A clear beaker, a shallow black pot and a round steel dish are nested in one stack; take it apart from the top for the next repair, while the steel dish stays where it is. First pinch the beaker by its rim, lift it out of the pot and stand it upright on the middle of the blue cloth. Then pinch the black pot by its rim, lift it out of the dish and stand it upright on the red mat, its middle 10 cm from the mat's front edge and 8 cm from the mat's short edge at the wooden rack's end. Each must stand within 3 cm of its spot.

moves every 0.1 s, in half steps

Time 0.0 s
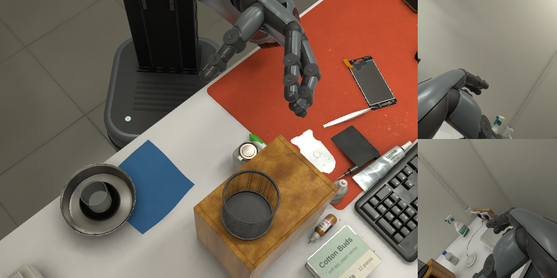C564 R385659340591532475471506404096t517487622i529606624m506607625r482607621e343691451 L509624326458520411416529546096t517513622i529394624m506393625r482393621e532704412

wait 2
Lr501511502
Lr504542495
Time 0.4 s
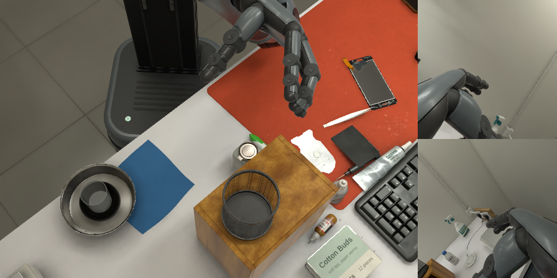C564 R385659340591532475471506404096t517487622i529606624m506607625r482607621e343691451 L509624326458520411416529546096t517513622i529394624m506393625r482393621e532704412

Lr505563468
Lr503550450
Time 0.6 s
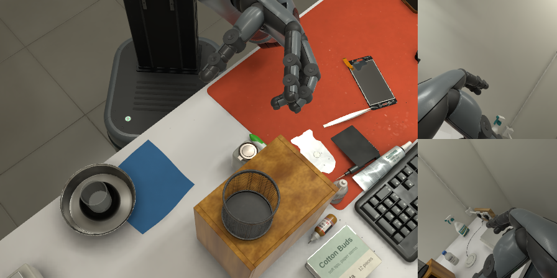C564 R385659340591532475471506404096t517487622i529606624m506607625r482607621e343691451 L509624326458520411416529546096t517513622i529394624m506393625r486439613e532704412

Lr501522458
hold
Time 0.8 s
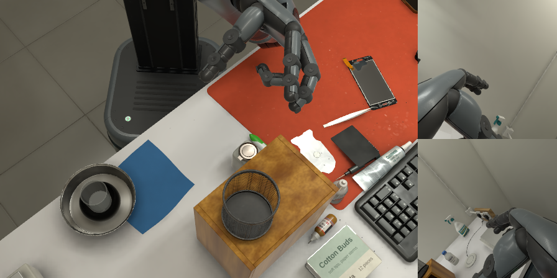C564 R385659340591532475471506404096t517487622i529606624m506607625r482607621e343691451 L509624326458520411416529546096t517513622i529394624m506393625r487460576e532704412

Lr500501493
Lr500499495
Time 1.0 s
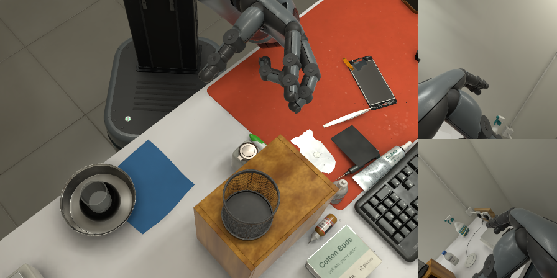C564 R385659340591532475471506404096t517487622i529606624m506607625r482607621e343691451 L509624326458520411416529546096t517513622i529394624m506393625r487461571e532704412

L492508500502502500500t500494502i499506501m500506500
L482522498504506498500t500489502i499511501m500512500
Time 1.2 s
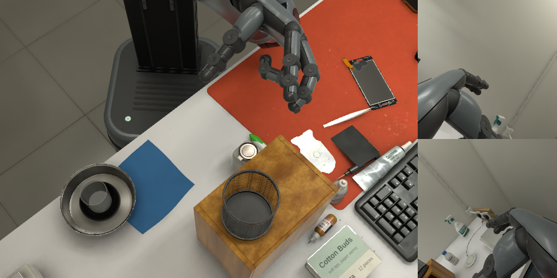C564 R385659340591532475471506404096t517487622i529606624m506607625r482607621e343691451 L509624326458520411416529546096t517513622i529394624m506393625r487460568e532704412

L466542495508510496500t500488501i499511500m500512500
L450560493512514494500t500488500i499512500m500512500
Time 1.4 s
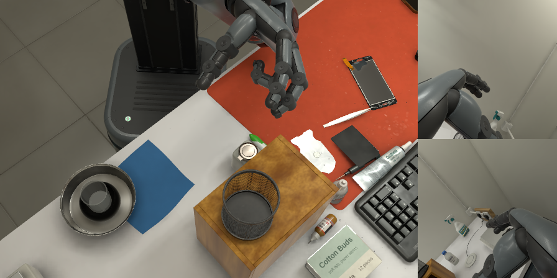C564 R385659340591532475471506404096t517487622i529606624m506607625r482607621e343691451 L505629325455523414418529550082t517503624i528405625m506404625r487460567e531705414

L442572494516518494500t500490500i499512500m500512500e501518526
L438578494518520494500t500489500i499513500m500512500e503516526
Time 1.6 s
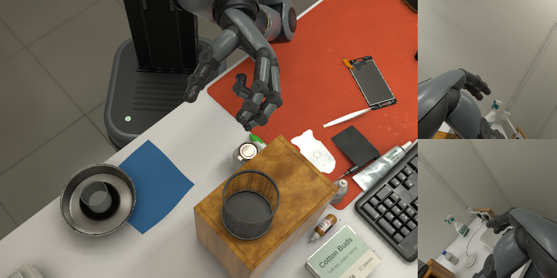C564 R385659340591532475471506404096t517487622i529606624m506607625r482607621e343691451 L499637325451529418422528557068t517496624i527413625m506411625r487460567e531707417

L440580494518520492500t500487500i499512500m500512500e501514524
L440580494518520492500t500489500i499512500m500512500e499512524
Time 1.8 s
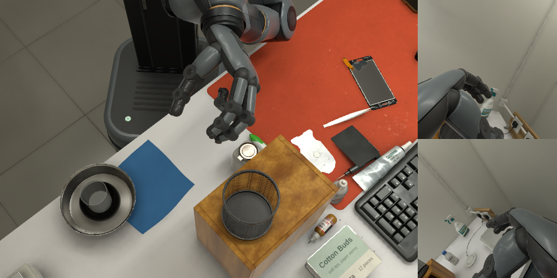C564 R385659340591532475471506404096t517487622i529606624m506607625r482607621e343691451 L494643324447534422426526562057t517491624i527419625m506417625r487460567e531709420

L440580494518520492500t500490500i500505500m500505500e501510520
L440582494516520492500t500497500i500504500m500505500e500510518
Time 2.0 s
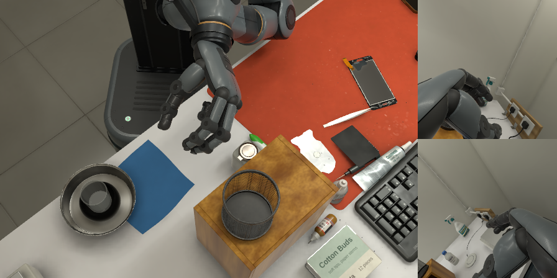C564 R385659340591532475471506404096t517487622i529606624m506607625r482607621e343690451 L485655324442542431433524570040t517482624i526427625m506425625r487460567e531710422

L442584494518520494500t500497500m500503500e500508514
L444584494518520494500t500500499i500501500m500501500e500506510
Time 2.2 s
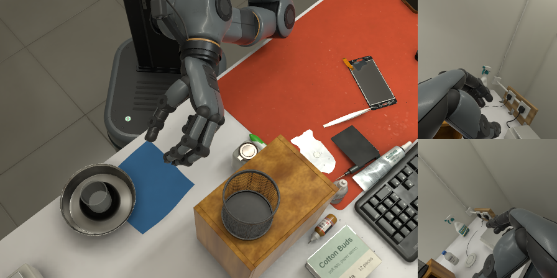C564 R385659340591532475471506404096t517487622i529606624m506607625r482607621e343691451 L481662323439547436438522575038t517481624i526427625m506426625r487460567e531711424

L444582494518520492500t500491498i500505499m500504499r500500498e500502508
L444584496518520492500t500498500i500501500m500501500r500500499e500502504
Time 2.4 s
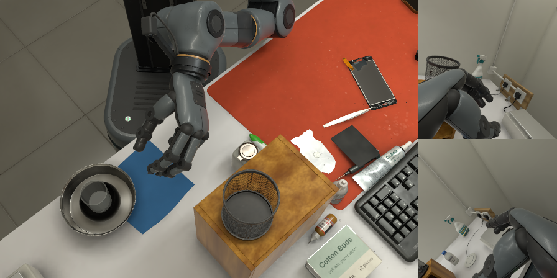C564 R385659340591532475471506404096t517487622i529606624m506607625r482607621e343691451 L473673322436554446446518582034t517478623i526429624m506428624r487460567e531712425

L446586495518522492500t500495500i500502500m500503500e500500502
L448588495518522492500t500502501i500498501m500499501r500500501e500500498
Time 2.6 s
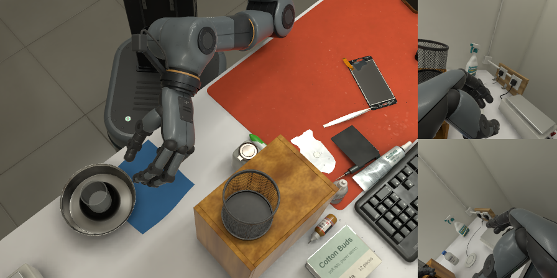C564 R385659340591532475471506404096t517487622i529606624m506607625r482607621e343691451 L468680322434558452451515586031t517476623i526430624m506429624r487460566e531712425

L450584495518520492500m500499500e498498494
L456580495518518494500e498496490
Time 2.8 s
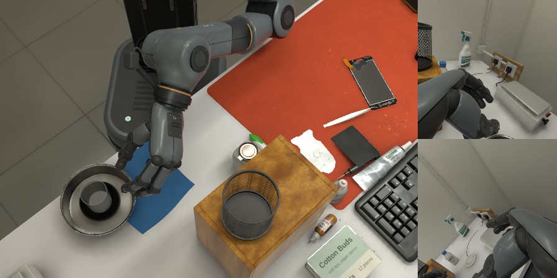C564 R385659340591532475471506404096t517487622i529606624m506607625r482607621e343691451 L461692322433564464460509591032t517477624i526429625m506429625r487460567e531712424

L462568497516516494500
L468558499512514494500
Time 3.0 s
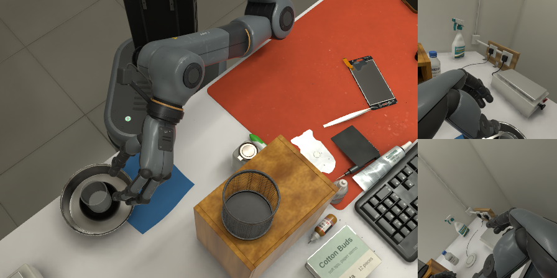C564 R385659340591532475471506404096t517487622i529606624m506607625r482607621e343691451 L457700322432568472466504594033t517477624i526429625m506428624r487460567e530711423

L476544499508512496500
L484530498506508498500
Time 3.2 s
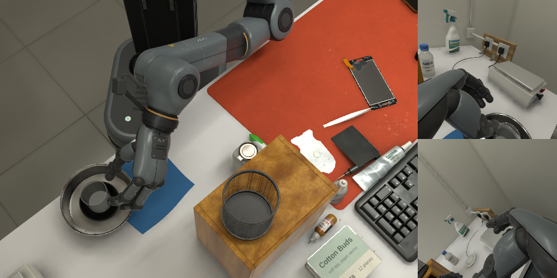C564 R385659340591532475471506404096t517487622i529606624m506607625r482607621e343691451 L455705322432570476469502595033t517477624i526429625m506428624r487460567e530711422

L492516498504504498500
L496506500
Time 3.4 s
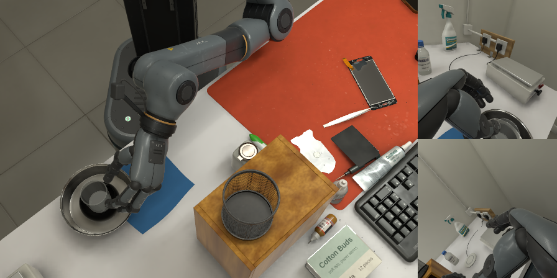C564 R385659340591532475471506404096t517487622i529606624m506607625r482607621e343691451 L453708322432571480472500596033t517478624i526429625m506428624r487460567e529711422

hold
hold
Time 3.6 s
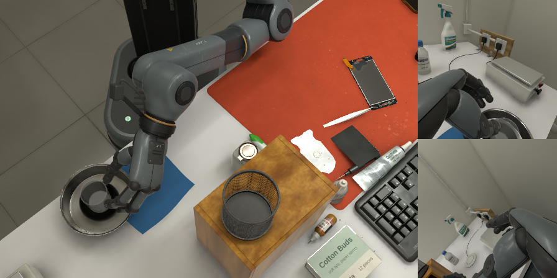C564 R385659340591532475471506404096t517487622i529606624m506607625r482607621e343691451 L453708322432571480472500596033t517478624i526429625m506428624r487460567e529711422

L490504496t500496500i500505500m500503500
L478512493t500494500i499507500m500505500
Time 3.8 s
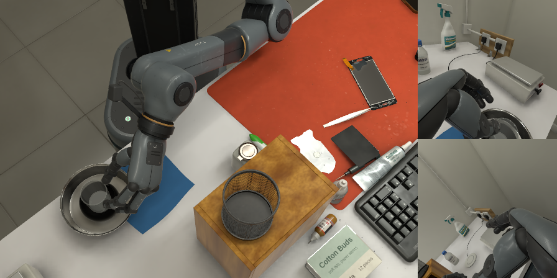C564 R385659340591532475471506404096t517487622i529606624m506607625r482607621e343691451 L451708321432571480472500596029t517476624i525431625m506430625r487460567e529711421

L472520491502500502500i499507499m500505500
L472526491t500495500i499507499m500505500
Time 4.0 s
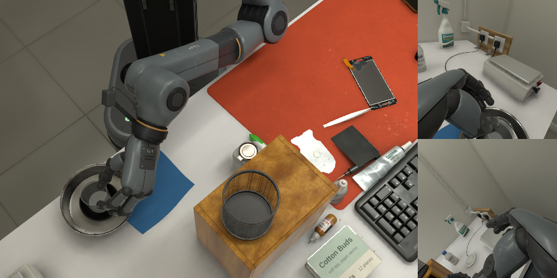C564 R385659340591532475471506404096t517487622i529606624m506607625r482607621e343691451 L449710320432571480472500596022t517473624i525435625m506433625r487460567e526711421

L474530493t500496500i499506500m500505500
L478534495t500496500m500505500
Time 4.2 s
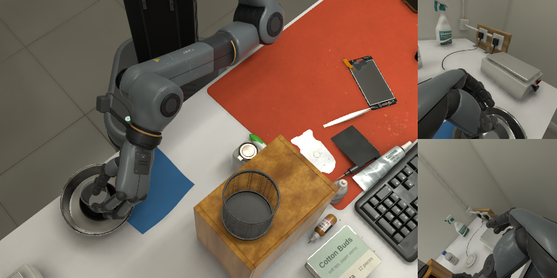C564 R385659340591532475471506404096t517487622i529606624m506607625r482607621e343691451 L446714319432571481472499596015t517469624i525440625m506436625r487460567e524711420

L484532496t500495500i500505500m500505500
L492526498t500495500i499506500m500505500
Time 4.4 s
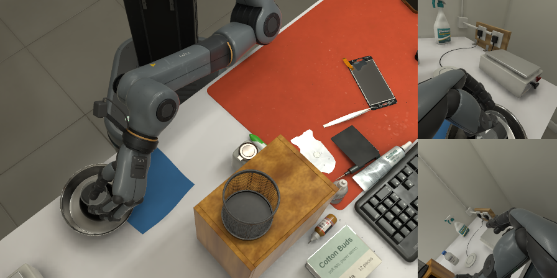C564 R385659340591532475471506404096t517487622i529606624m506607625r482607621e343691451 L444718319432571481472499596009t517467624i524443625m506440625r487460567e523712421

L498516498t500495500i499506500m500505500
L500510500t500495500i500505500m500505500
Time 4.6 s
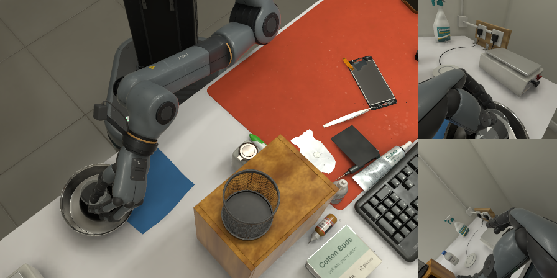C564 R385659340591532475471506404096t517487622i529606624m506607625r482607621e343691451 L444719319432570480472499596003t517464624i524446625m506443625r487460567e522712421

L500504500t500495500m500505500
Lt499500500m500505500
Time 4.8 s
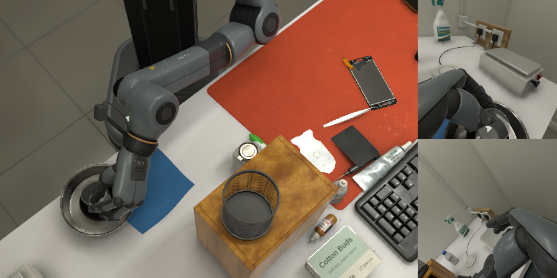C564 R385659340591532475471506404096t517487622i529606624m506607625r482607621e343691451 L444719319432570480472499596000t517463624i524446626m506445625r487460567e522712422

L500502500t500494498i500506498m500502499r500500499
L500500500t501487495i499509497m500504497r500500497
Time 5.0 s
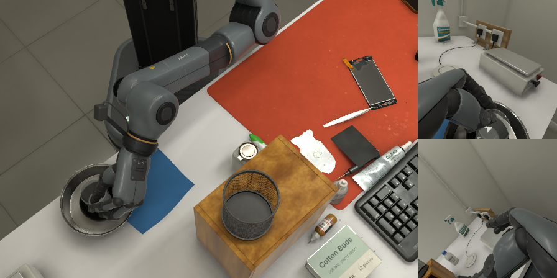C564 R385659340591532475471506404096t517487622i529606624m506607625r482607621e343691451 L444720319432570480472499596000t517462624i524448625m506446625r487460566e522712422

L500492500t502481493i499510496m500505496
L500480500t502483494r500500497
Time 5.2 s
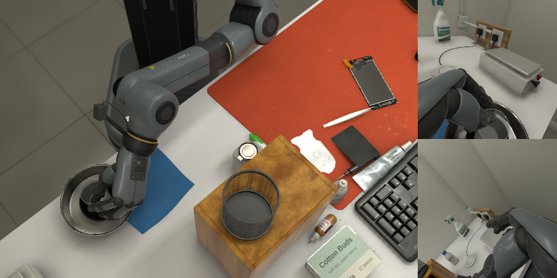C564 R385659340591532475471506404096t517487622i529606624m506607625r482607621e343691451 L444719319432571481472499596000t516461623i524448625m506446624r487460564e522712421

L500464500t503483494i499511496m500507497r500500497e506492486
L500454500r500500497e505490482
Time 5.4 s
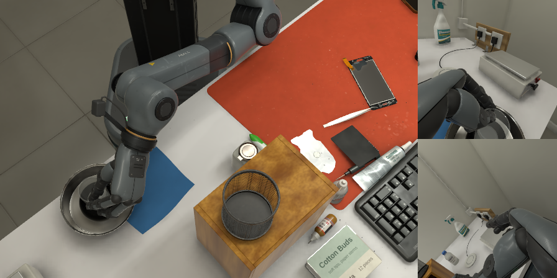C564 R385659340591532475471506404096t517487622i529606624m506607625r482607621e343691451 L444716319432570480472499596000t516461623i524448625m506446624r487459563e523711420

L500458500r500500497e502490484
L500470500
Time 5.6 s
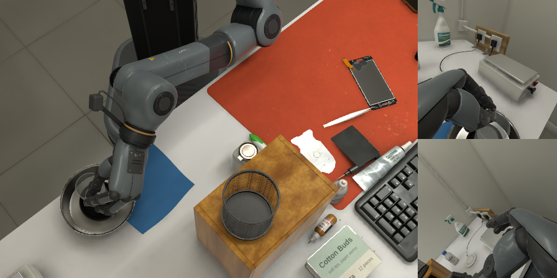C564 R385659340591532475471506404096t517487622i529606624m506607625r482607621e343691451 L444711319432570480472499596000t517461624i524448625m506447624r487459561e523710418

L500484500m500506497r500499497
L500494500
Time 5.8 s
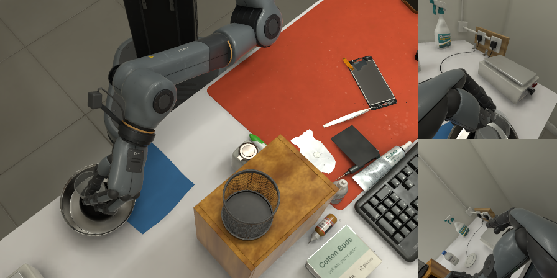C564 R385659340591532475471506404096t517487622i529606624m506607625r482607621e343691451 L444709319432571480472499596000t517461624i524448625m506447624r487459559e523710418

hold
Lr500499498
L504500502
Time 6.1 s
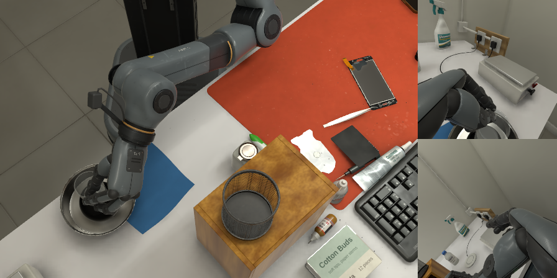C564 R385659340591532475471506404096t517487622i529606624m506607625r482607621e343691451 L444709319432570480472499596000t517461624i524448625m506447624r487458557e523710418

L518498509
L538498517
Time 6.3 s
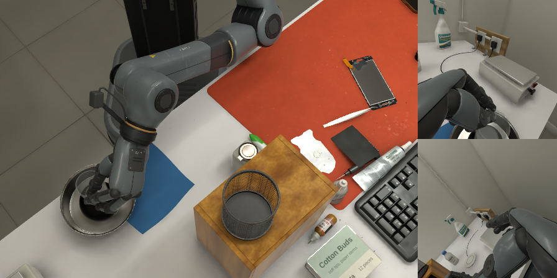C564 R384659340591532475471506404096t517487622i529606624m506607625r482607621e343691451 L445709319432571480472499596000t517461624i524448625m506447624r486458556e524710419

L565498526500498500500
L583500534
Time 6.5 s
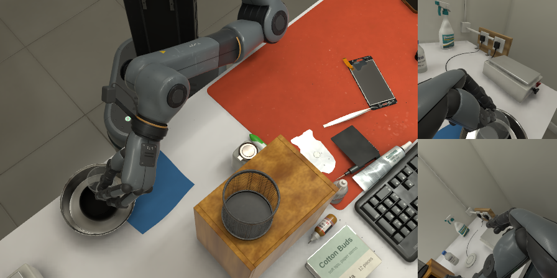C564 R384659340591532475471506404096t517487622i529606624m506607625r482607621e343691451 L452709322432570480471500596000t517461624i524448625m506447624r486458556e528711422

L585506538498498500500e562506554
L577518534
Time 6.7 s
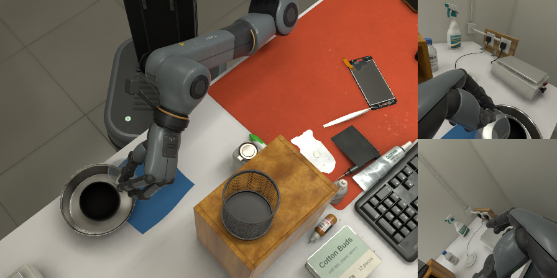C564 R385659340591532475471506404096t517487622i529606624m506607625r482607621e343691451 L461709326432570479470500596000t517461624i524448625m506447624r486458556e535712428

L555538524
L530554515
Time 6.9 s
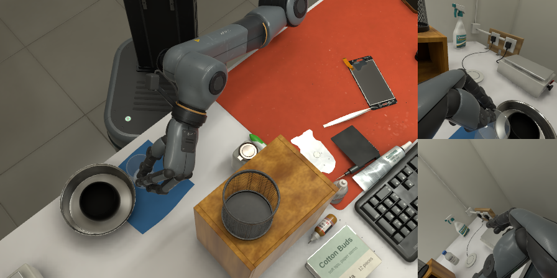C564 R385659340591532475471506404096t517487622i529606624m506607625r482607621e343691451 L466711328432570478470501595000t517461624i524448625m506447624r486458556e539713434

L514556506
L504548502
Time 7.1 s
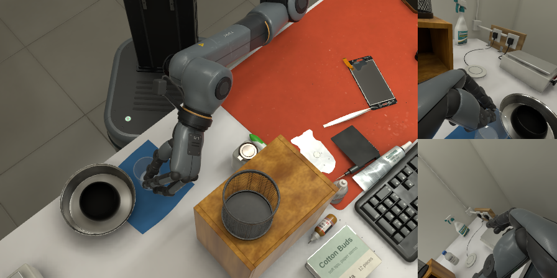C564 R385659340591532475471506404096t517487622i529606624m506607625r482607621e343691451 L469717330432570479470500596000t517461624i524448625m506447624r486458556e540713438

L500536500
L500524500
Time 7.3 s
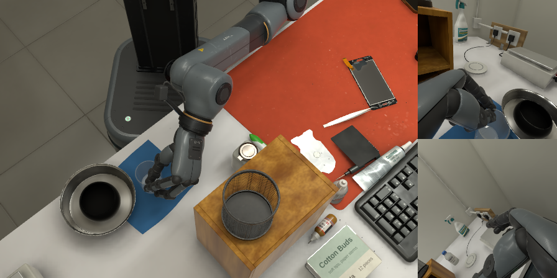C564 R385659340591532475471506404096t517487622i529606624m506607625r482607621e343691451 L469722330432570479471500596000t517461624i524448625m506447624r486458556e539714439

L500512500500498498500
hold
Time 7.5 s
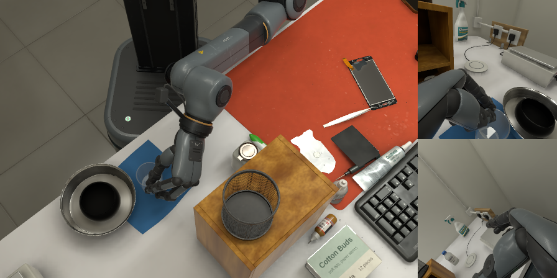C564 R385659340591532475471506404096t517487622i529606624m506607625r482607621e343691451 L469724330432570478470501595000t517461624i524448625m506447624r486458556e539714440

hold
Li499512495r500499500
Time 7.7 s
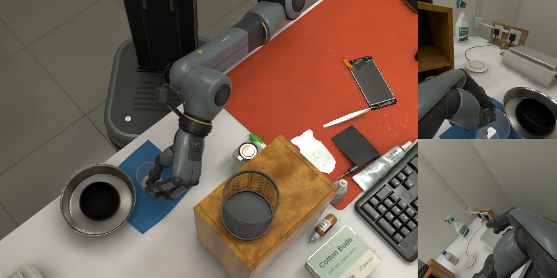C564 R385659340591532475471506404096t517487622i529606624m506607625r482607621e343691451 L469724330433571478470501595000t517461624i524448625m506447624r486458556e539714440

Lt502487496i499509497m500504498
L498502500t501496499i500503499m500501499r500501500
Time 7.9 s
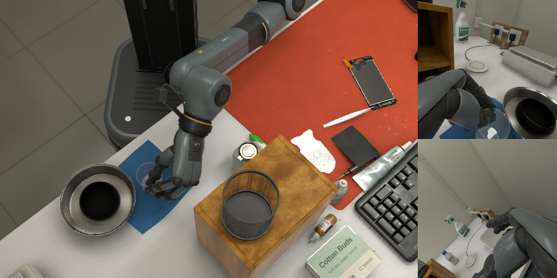C564 R385659340591532475471506404096t517487622i529606624m506607625r482607621e343691451 L469724330433571478470501595000t517461624i524447626m506447624r486457556e539714440

L498500500t500501500i500499500m500499500r500501500
Lt500501500m500499500
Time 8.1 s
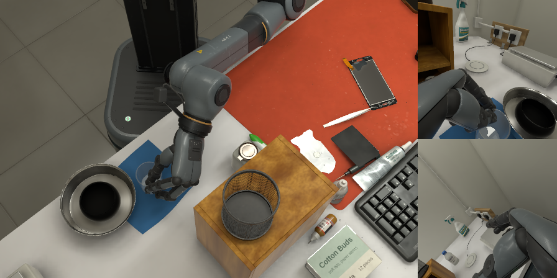C564 R385659340591532475471506404096t517487622i529606624m506607625r482607621e343691451 L469724330433571478470501595000t517463624i524448625m506446624r487458556e539714439

L500500500t500501499i500495501m500498500
L500498500t500501499i500495500m500497500
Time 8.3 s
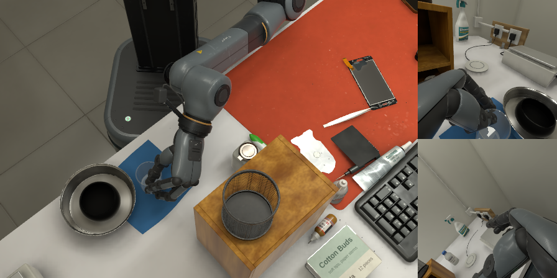C564 R385659340591532475471506404096t517487622i529606624m506607625r482607621e343691451 L469724330433571478470501595002t517465624i524447625m506445624r487458556e539714439

L500492500t500504499i501493500m500494500r500500502
L498478500t500511500i502483499m500489501r500501505
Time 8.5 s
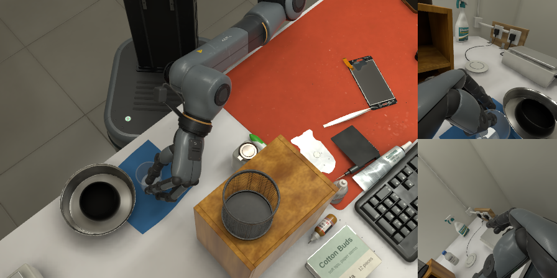C564 R385659340591532475471506404096t517487622i529606624m506607625r482607621e343691451 L469724330433571478470501595005t517466623i524445626m506443624r487458557e539714439

L498460500t500510500i501487498r500500506
L492448496500502498500t500505500i501491499m500494500r500501506e507488472
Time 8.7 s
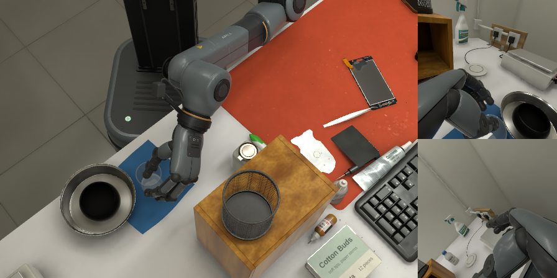C564 R385659340591532475471506404096t517487622i529606624m506607625r482607621e343691451 L469718330433571478470501595024t517474623i525434624m506434625r487458562e539714438

L480446489498504496500i500498500r500501505
L455464475492508492500r500501504
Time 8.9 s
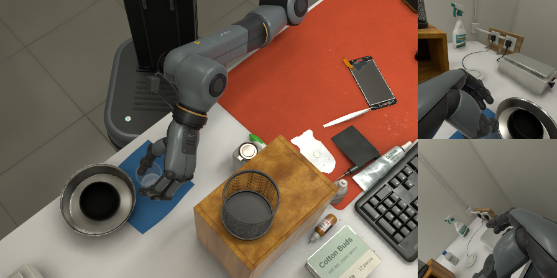C564 R385659340591532475471506404096t517487622i529606624m506607625r482607621e343690451 L466713328434572478472503596025t517474623i525433625m506433624r487459565e539712434

L431486466488510486500
L417500458486512482500
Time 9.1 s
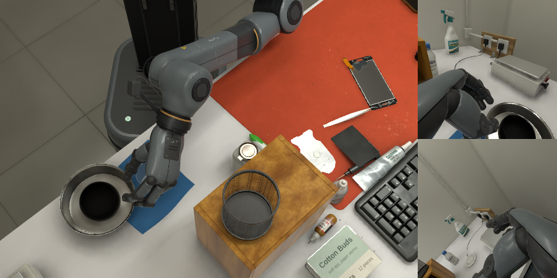C564 R385659340591532475471506404096t517487622i529606624m506607625r482607621e343690451 L458712324437575478476509597025t517474623i525433625m506433624r487460566e535712428

L415508456486512482500
L431520464488510486500
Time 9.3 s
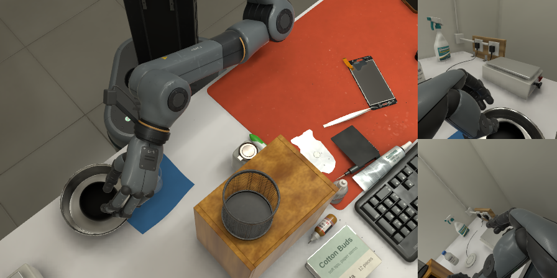C564 R384659340591532475471506404096t517487622i529606624m506607625r482607621e343690451 L449713319441577477481515597025t517474623i525433625m506433624r487460566e530710421

L451532475490506490500
L472534487494504494500e484500490
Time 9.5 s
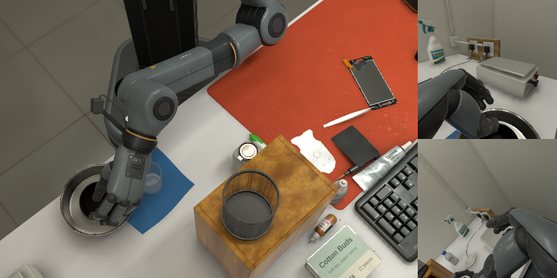C564 R385659340591532475471506404096t517487622i529606624m506607625r482607621e343690451 L445717317443578475484519597025t517474623i525433625m506433624r487460566e526710419

L488528496e496502498
L498516498
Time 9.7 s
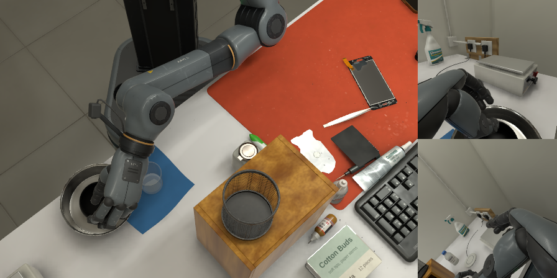C564 R385659340591532475471506404096t517487622i529606624m506607625r482607621e343691451 L444719316444579475484519597025t517474623i525433625m506433624r487460566e525710418

hold
hold
hold
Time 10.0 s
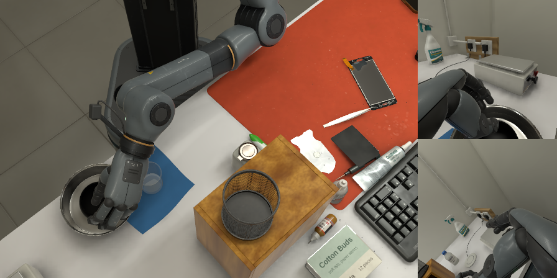C564 R385659340591532475471506404096t517487622i529606624m506607625r482607621e343691451 L444720316443579475484519597025t517474623i525433625m506433624r487460566e525710418

L502514500t500496500i500505500m500505500
L502528498
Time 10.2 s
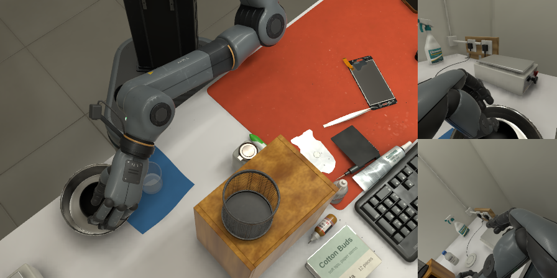C564 R385659340591532475471506404096t517487622i529606624m506607625r482607621e343691451 L444721316443579475484519597023t517473623i525434625m506434624r487460566e525710419

L502534498t500496500i500505500m500505500
L502532498t500496500i500505500m500505500
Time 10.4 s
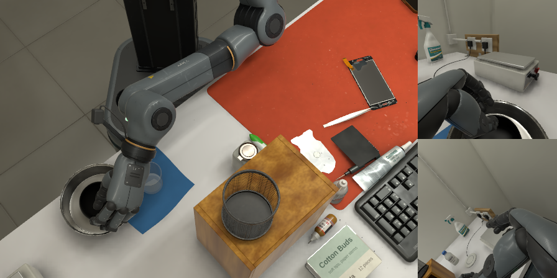C564 R385659340591532475471506404096t517487622i529606624m506607625r482607621e343691451 L444725316443579475484519597016t517470623i525438625m506438624r487460566e524711420

L502526500i500505500m500505500
L500518500t500497500i500505500m500504500
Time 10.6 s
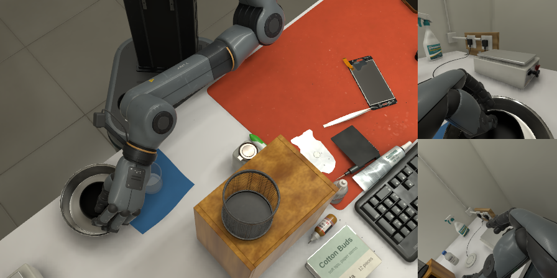C564 R385659340591532475471506404096t517487622i529606624m506607625r482607621e343691451 L444727316443578475484519597010t517468623i525441625m506442624r487460566e524711421

Lt500496500i499505500m500504500
L500508500t500496500i499505500m500504500
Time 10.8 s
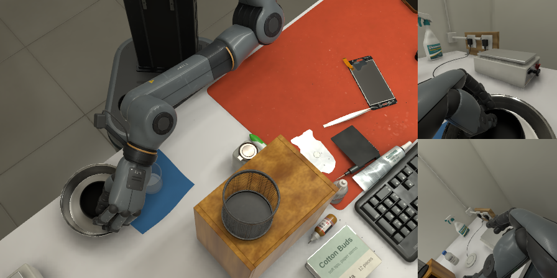C564 R385659340591532475471506404096t517487622i529606624m506607625r482607621e343691451 L444728316443579475484520597006t517466623i524444625m506444624r487459567e524711421

L500506500t500496500i500505500m500505500
Lt500496500
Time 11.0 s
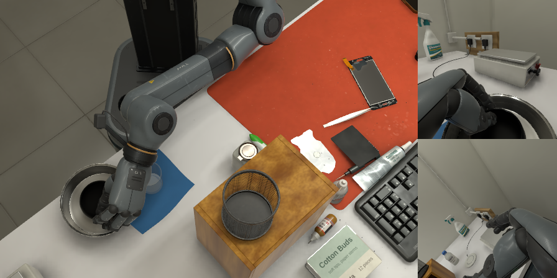C564 R385659340591532475471506404096t517487622i529606624m506607625r482607621e343691451 L444728316444579475484520597002t517464623i524446625m506446625r487459567e524711421

Lt500497499i500503499m500501499
L500504500t501488496i500506497m500505497r500500498
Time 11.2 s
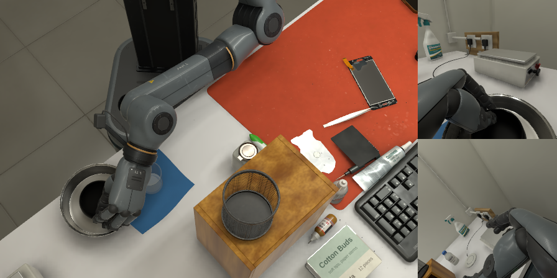C564 R385659340591532475471506404096t517487622i529606624m506607625r482607621e343691451 L444728316444579475484520597000t517464624i524447625m506447625r487459567e524711421

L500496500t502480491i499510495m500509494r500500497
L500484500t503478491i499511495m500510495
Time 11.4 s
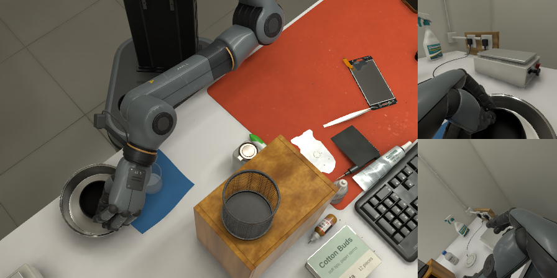C564 R385659340591532475471506404096t517487622i529606624m506607625r482607621e343691451 L444728316444579475484520597000t517462623i524448624m506447624r487459565e524711421

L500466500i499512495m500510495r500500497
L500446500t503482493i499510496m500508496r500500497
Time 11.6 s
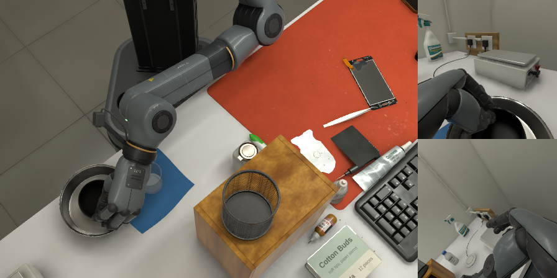C564 R385659340591532475471506404096t517487622i529606624m506607625r482607621e343691451 L444725316444579475484519597000t516462623i524448624m506448624r487459563e524711420

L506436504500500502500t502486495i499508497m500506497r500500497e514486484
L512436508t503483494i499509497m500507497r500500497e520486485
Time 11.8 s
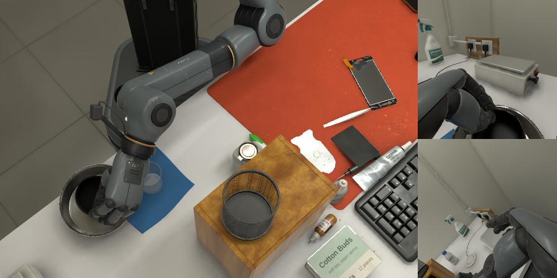C564 R385659340591532475471506404096t517487622i529606624m506607625r482607621e343691451 L445718316443578475484519597000t516462623i524448624m506448624r487459561e525710418

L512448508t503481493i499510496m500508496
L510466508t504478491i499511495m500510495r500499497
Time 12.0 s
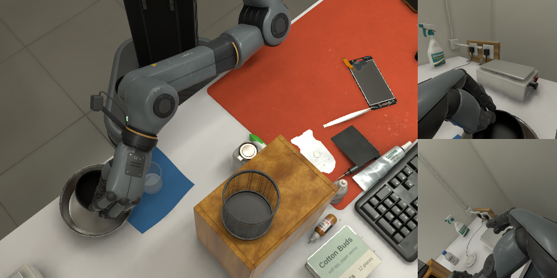C564 R385659340591532475471506404096t517487622i529606624m506607625r482607621e343691451 L446712317443578475484519597000t516462623i524448625m506448624r487459560e527709417

L504482504
L502494502r500499498
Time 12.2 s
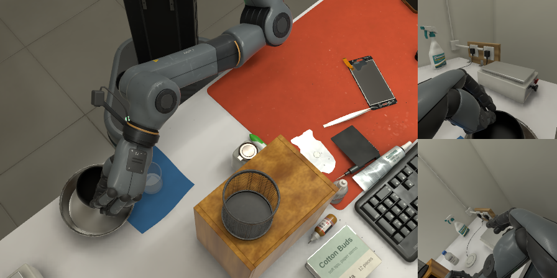C564 R385659340591532475471506404096t517487622i529606624m506607625r482607621e343691451 L447710318443578475484519597000t516462623i524449624m506448624r487458558e528708417

Lr500499499
hold
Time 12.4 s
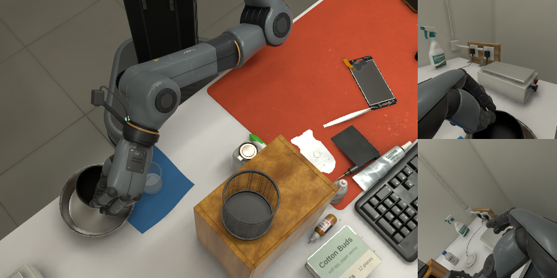C564 R385659340591532475471506404096t517487622i529606624m506607625r482607621e343691451 L447710318443578475484519597000t516462623i524449624m506448624r487458557e528708417

L502500502
L514496512500502500500
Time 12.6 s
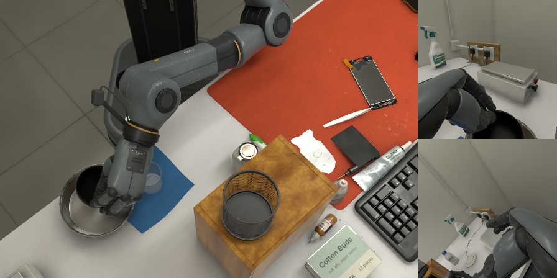C564 R385659340591532475471506404096t517487622i529606624m506607625r482607621e343691451 L447710318443578475484519597000t516462623i524449624m506448624r486458557e528708417

L533492525500506500500
L555486540500510500500
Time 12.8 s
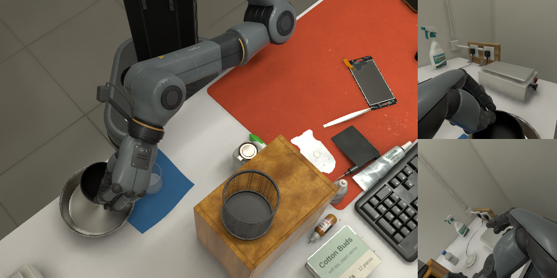C564 R384659340591532475471506404096t517487622i529606624m506607625r482607621e343691451 L450710320443578476486519597000t516462623i524448624m506448624r486458557e531709419

L574484554500514500500
L582484560500516500500
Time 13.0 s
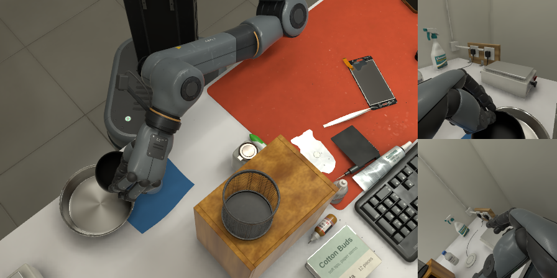C564 R385659340591532475471506404096t517487622i529606624m506607625r482607621e343691451 L457708326442578479490519598000t516462623i524448624m506448624r486458557e539708424

L584486564500516500500e596474559
L586488564502516500500
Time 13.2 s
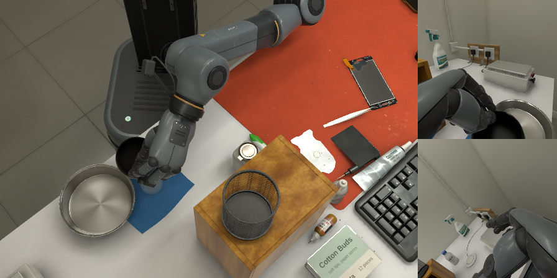C564 R385659340591532475471506404096t517487622i529606624m506607625r482607621e343691451 L464707331441578481495520598000t516462623i524449624m506448624r486458557e549706431

L586490564502516500500
L586494566500516500500
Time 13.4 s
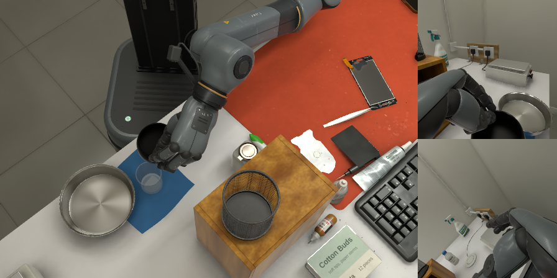C564 R385659340591532475471506404096t517487622i529606624m506607625r482607621e343691451 L473706338440578485500519598000t516462623i524449624m506448624r486458557e559702438

L586498566500518500500
L586502566500518500500
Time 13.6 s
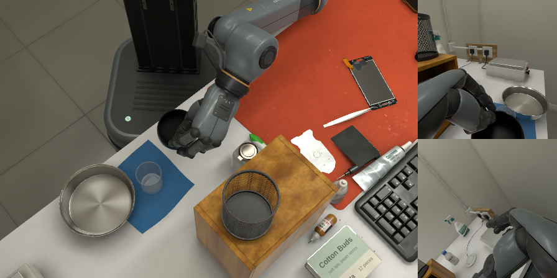C564 R385659340591532475471506404096t517487622i529606624m506607625r482607621e343691451 L484705347439578489508520598000t516462623i524449624m506448624r486458557e568695447

L588506564502516500500
L586514564502516500500
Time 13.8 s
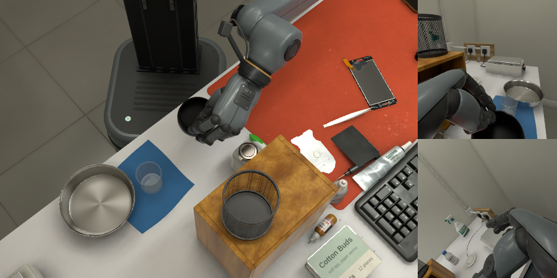C564 R385659340591532475471506404096t517487622i529606624m506607625r482607621e343691451 L493706354438578493514519597000t516462623i524449624m506448624r486458557e575685457

L584520564500516500500
L582528562500516500500
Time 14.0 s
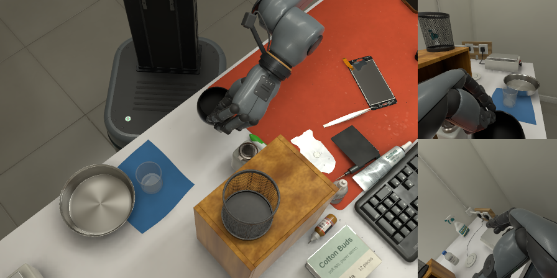C564 R385659340591532475471506404096t517487622i529606624m506607625r482607621e343691451 L500708359438578496518519596000t516462623i524449624m506448624r486458557e580674465

L582536560500514500500e504454568
L580542556500514500500e484504568
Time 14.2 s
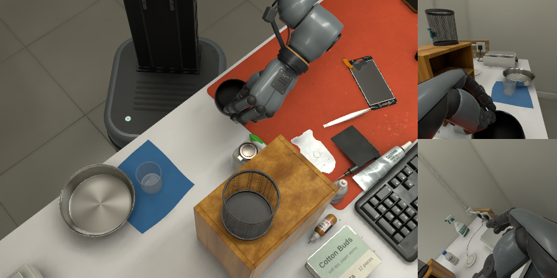C564 R385659340591532475471506404096t517487622i529606624m506607625r482607621e343691451 L510712367438578500525519595000t516462623i524449624m506448624r486458557e581668472

L574548554502514500500
L561556546502512500500
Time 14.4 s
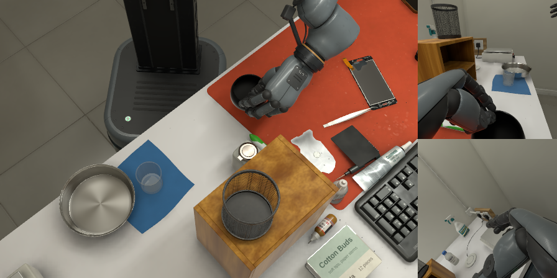C564 R385659340591532475471506404096t517487622i529606624m506607625r482607621e343690451 L518717373438578503530519594000t516462623i524449624m506448624r486458557e578671479

L547562535500510500500
L531558523
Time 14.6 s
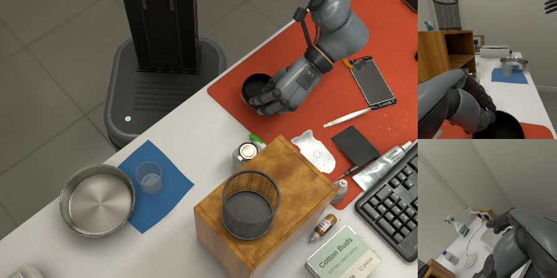C564 R385659340591532475471506404096t517487622i529606624m506607625r482607621e343691451 L522722376438578505532519593000t516462623i524449624m506448624r486458557e576675483

L518550513502504500500
L508538506
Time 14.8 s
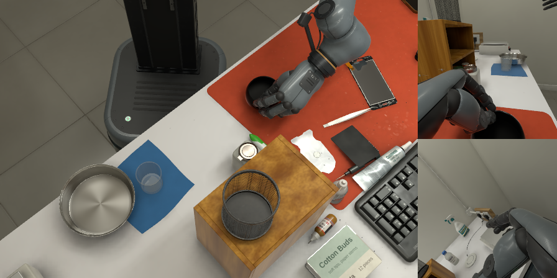C564 R385659340591532475471506404096t517487622i529606624m506607625r482607621e343690451 L525728378438578506534520592000t516462623i524449624m506448624r486458557e574677484

L504526502
L502518502
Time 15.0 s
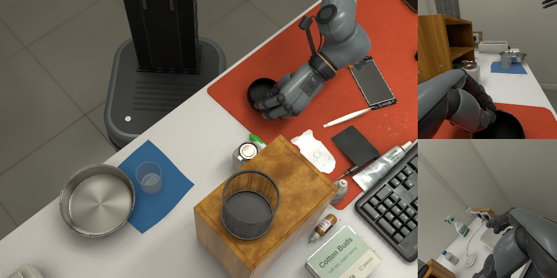C564 R385658341591532475471506404096t517487622i529606624m506607625r482607621e343690451 L526730379438578507534520592000t517462623i524448624m506448624r486458557e574678483

hold
hold
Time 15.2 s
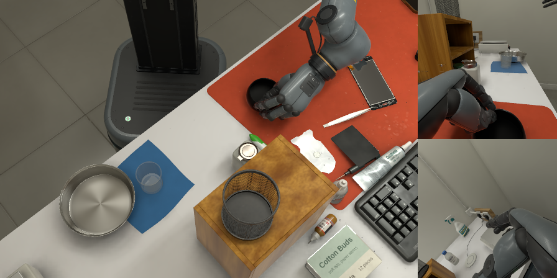C564 R384659341591532475471506404096t517487622i529606624m506607625r482607621e343690451 L526731379438578507535520592000t518461623i524448625m506448624r486458557e574679483

hold
Lt502484494i499509497m500508496
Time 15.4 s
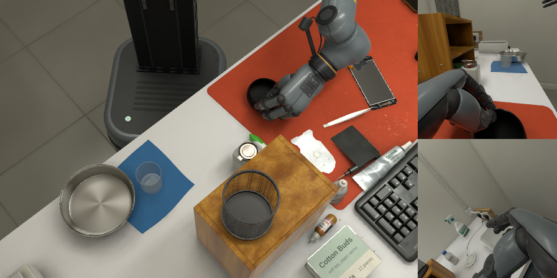C564 R385659341591532475471506404096t517487622i529606624m506607625r482607621e343691451 L526731379438578507535520592000t518461623i524448625m506448624r486458557e574679483

L500510500t500495498i500503499m500503499
L500508500t500501500i500499500m500499500
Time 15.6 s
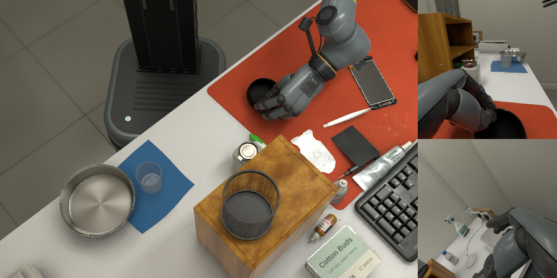C564 R385659341591532475471506404096t517487622i529606624m506607625r482607621e343691451 L526731379438578507535519592000t518462623i524447625m506447624r486458557e574679483

L500504500t500501500m500499500
Lt500501500i500498500m500498500
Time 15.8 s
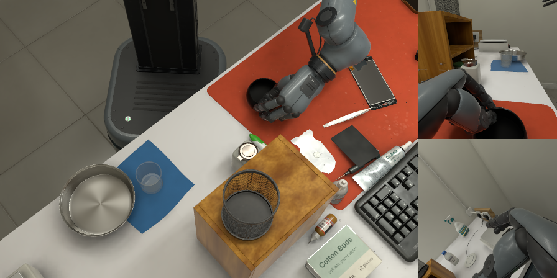C564 R385659340591532475471506404096t517487622i529606624m506607625r482607621e343691451 L526732379438578507535519592001t518463623i524446625m506446625r486458557e574679483

L500494502t500502500i500498500m500498500
L500478502t500506500i501492500m500493500r500501501
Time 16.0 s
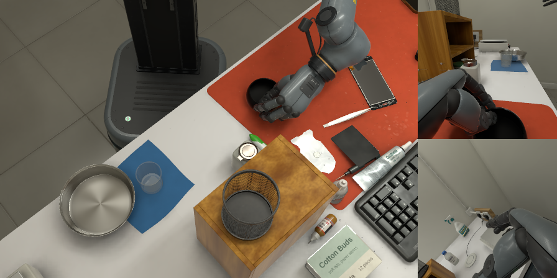C564 R385659340591532475471506404096t517487622i529606624m506607625r482607621e343691451 L526732379438578507535519592002t518464623i524445625m506445625r486458557e574678483

L502456498t499512500i501487500m500488500r500501505e510476504
L516434494t499516501i502484500m500484500r500502506
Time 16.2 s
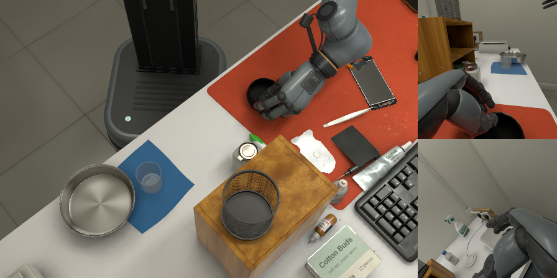C564 R385659340591532475471506404096t517487622i529606624m506607625r482607621e343690451 L526727379438578507534519592015t518470623i525438625m506439624r487458559e575676484

L532422487t499518500i502483500m500482500r500501506
L542432485500500500500i501487500m500486500r500501505
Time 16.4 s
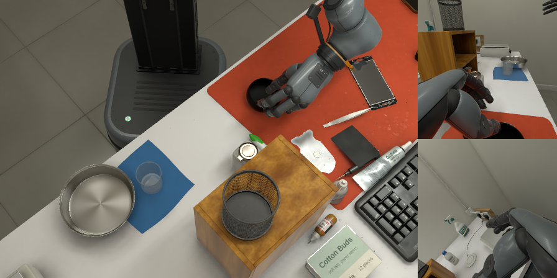C564 R385659340591532475471506404096t517487622i529606624m506607625r482607621e343691451 L528721378438578507534519592031t517478624i526430625m506431624r487459562e576674484

L546448483t500506500
L540466485r500500502
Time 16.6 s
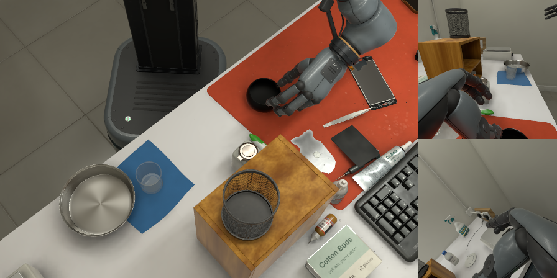C564 R385659340591532475471506404096t517487622i529606624m506607625r482607621e343691451 L533714376438579507534519592048t517486623i526421625m506421625r487460565e577673483

L526478489
L512488496
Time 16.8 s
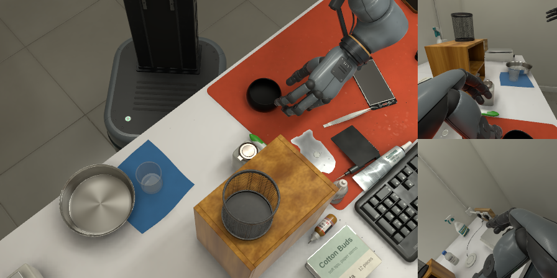C564 R385659340591532475471506404096t517487622i529606624m506607625r482607621e343691451 L537711375438578507534519592051t517487624i527420625m506420625r487460566e577673482

hold
hold
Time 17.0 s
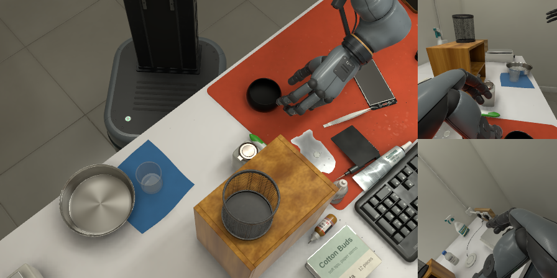C564 R385659340591532475471506404096t517487622i529606624m506607625r482607621e343691451 L537710375438578507534519592051t517487624i527420625m506420625r487460566e577673482

hold
hold
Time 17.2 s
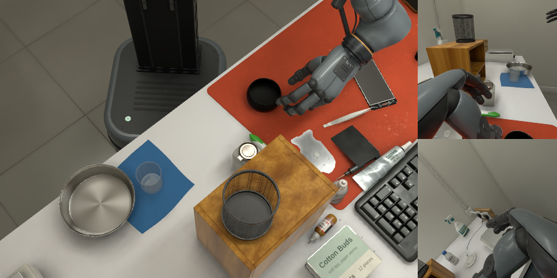C564 R385659340591532475471506404096t517487622i529606624m506607625r482607621e343691451 L537710375438578507534519592051t517487624i527420625m506420625r487460566e577673482

hold
hold
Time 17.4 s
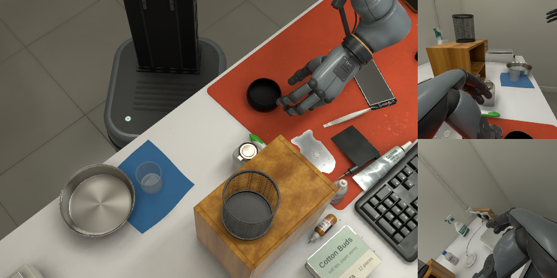C564 R385659340591532475471506404096t517487622i529606624m506607625r482607621e343691451 L537710375438578507534519592051t517487624i527420625m506420625r487460566e577673482

hold
hold
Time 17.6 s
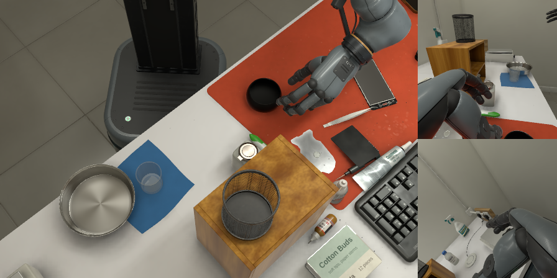C564 R385659340591532475471506404096t517487622i529606624m506607625r482607621e343691451 L537710375438578507534519592051t517487624i527420625m506420625r487460566e577673482

done
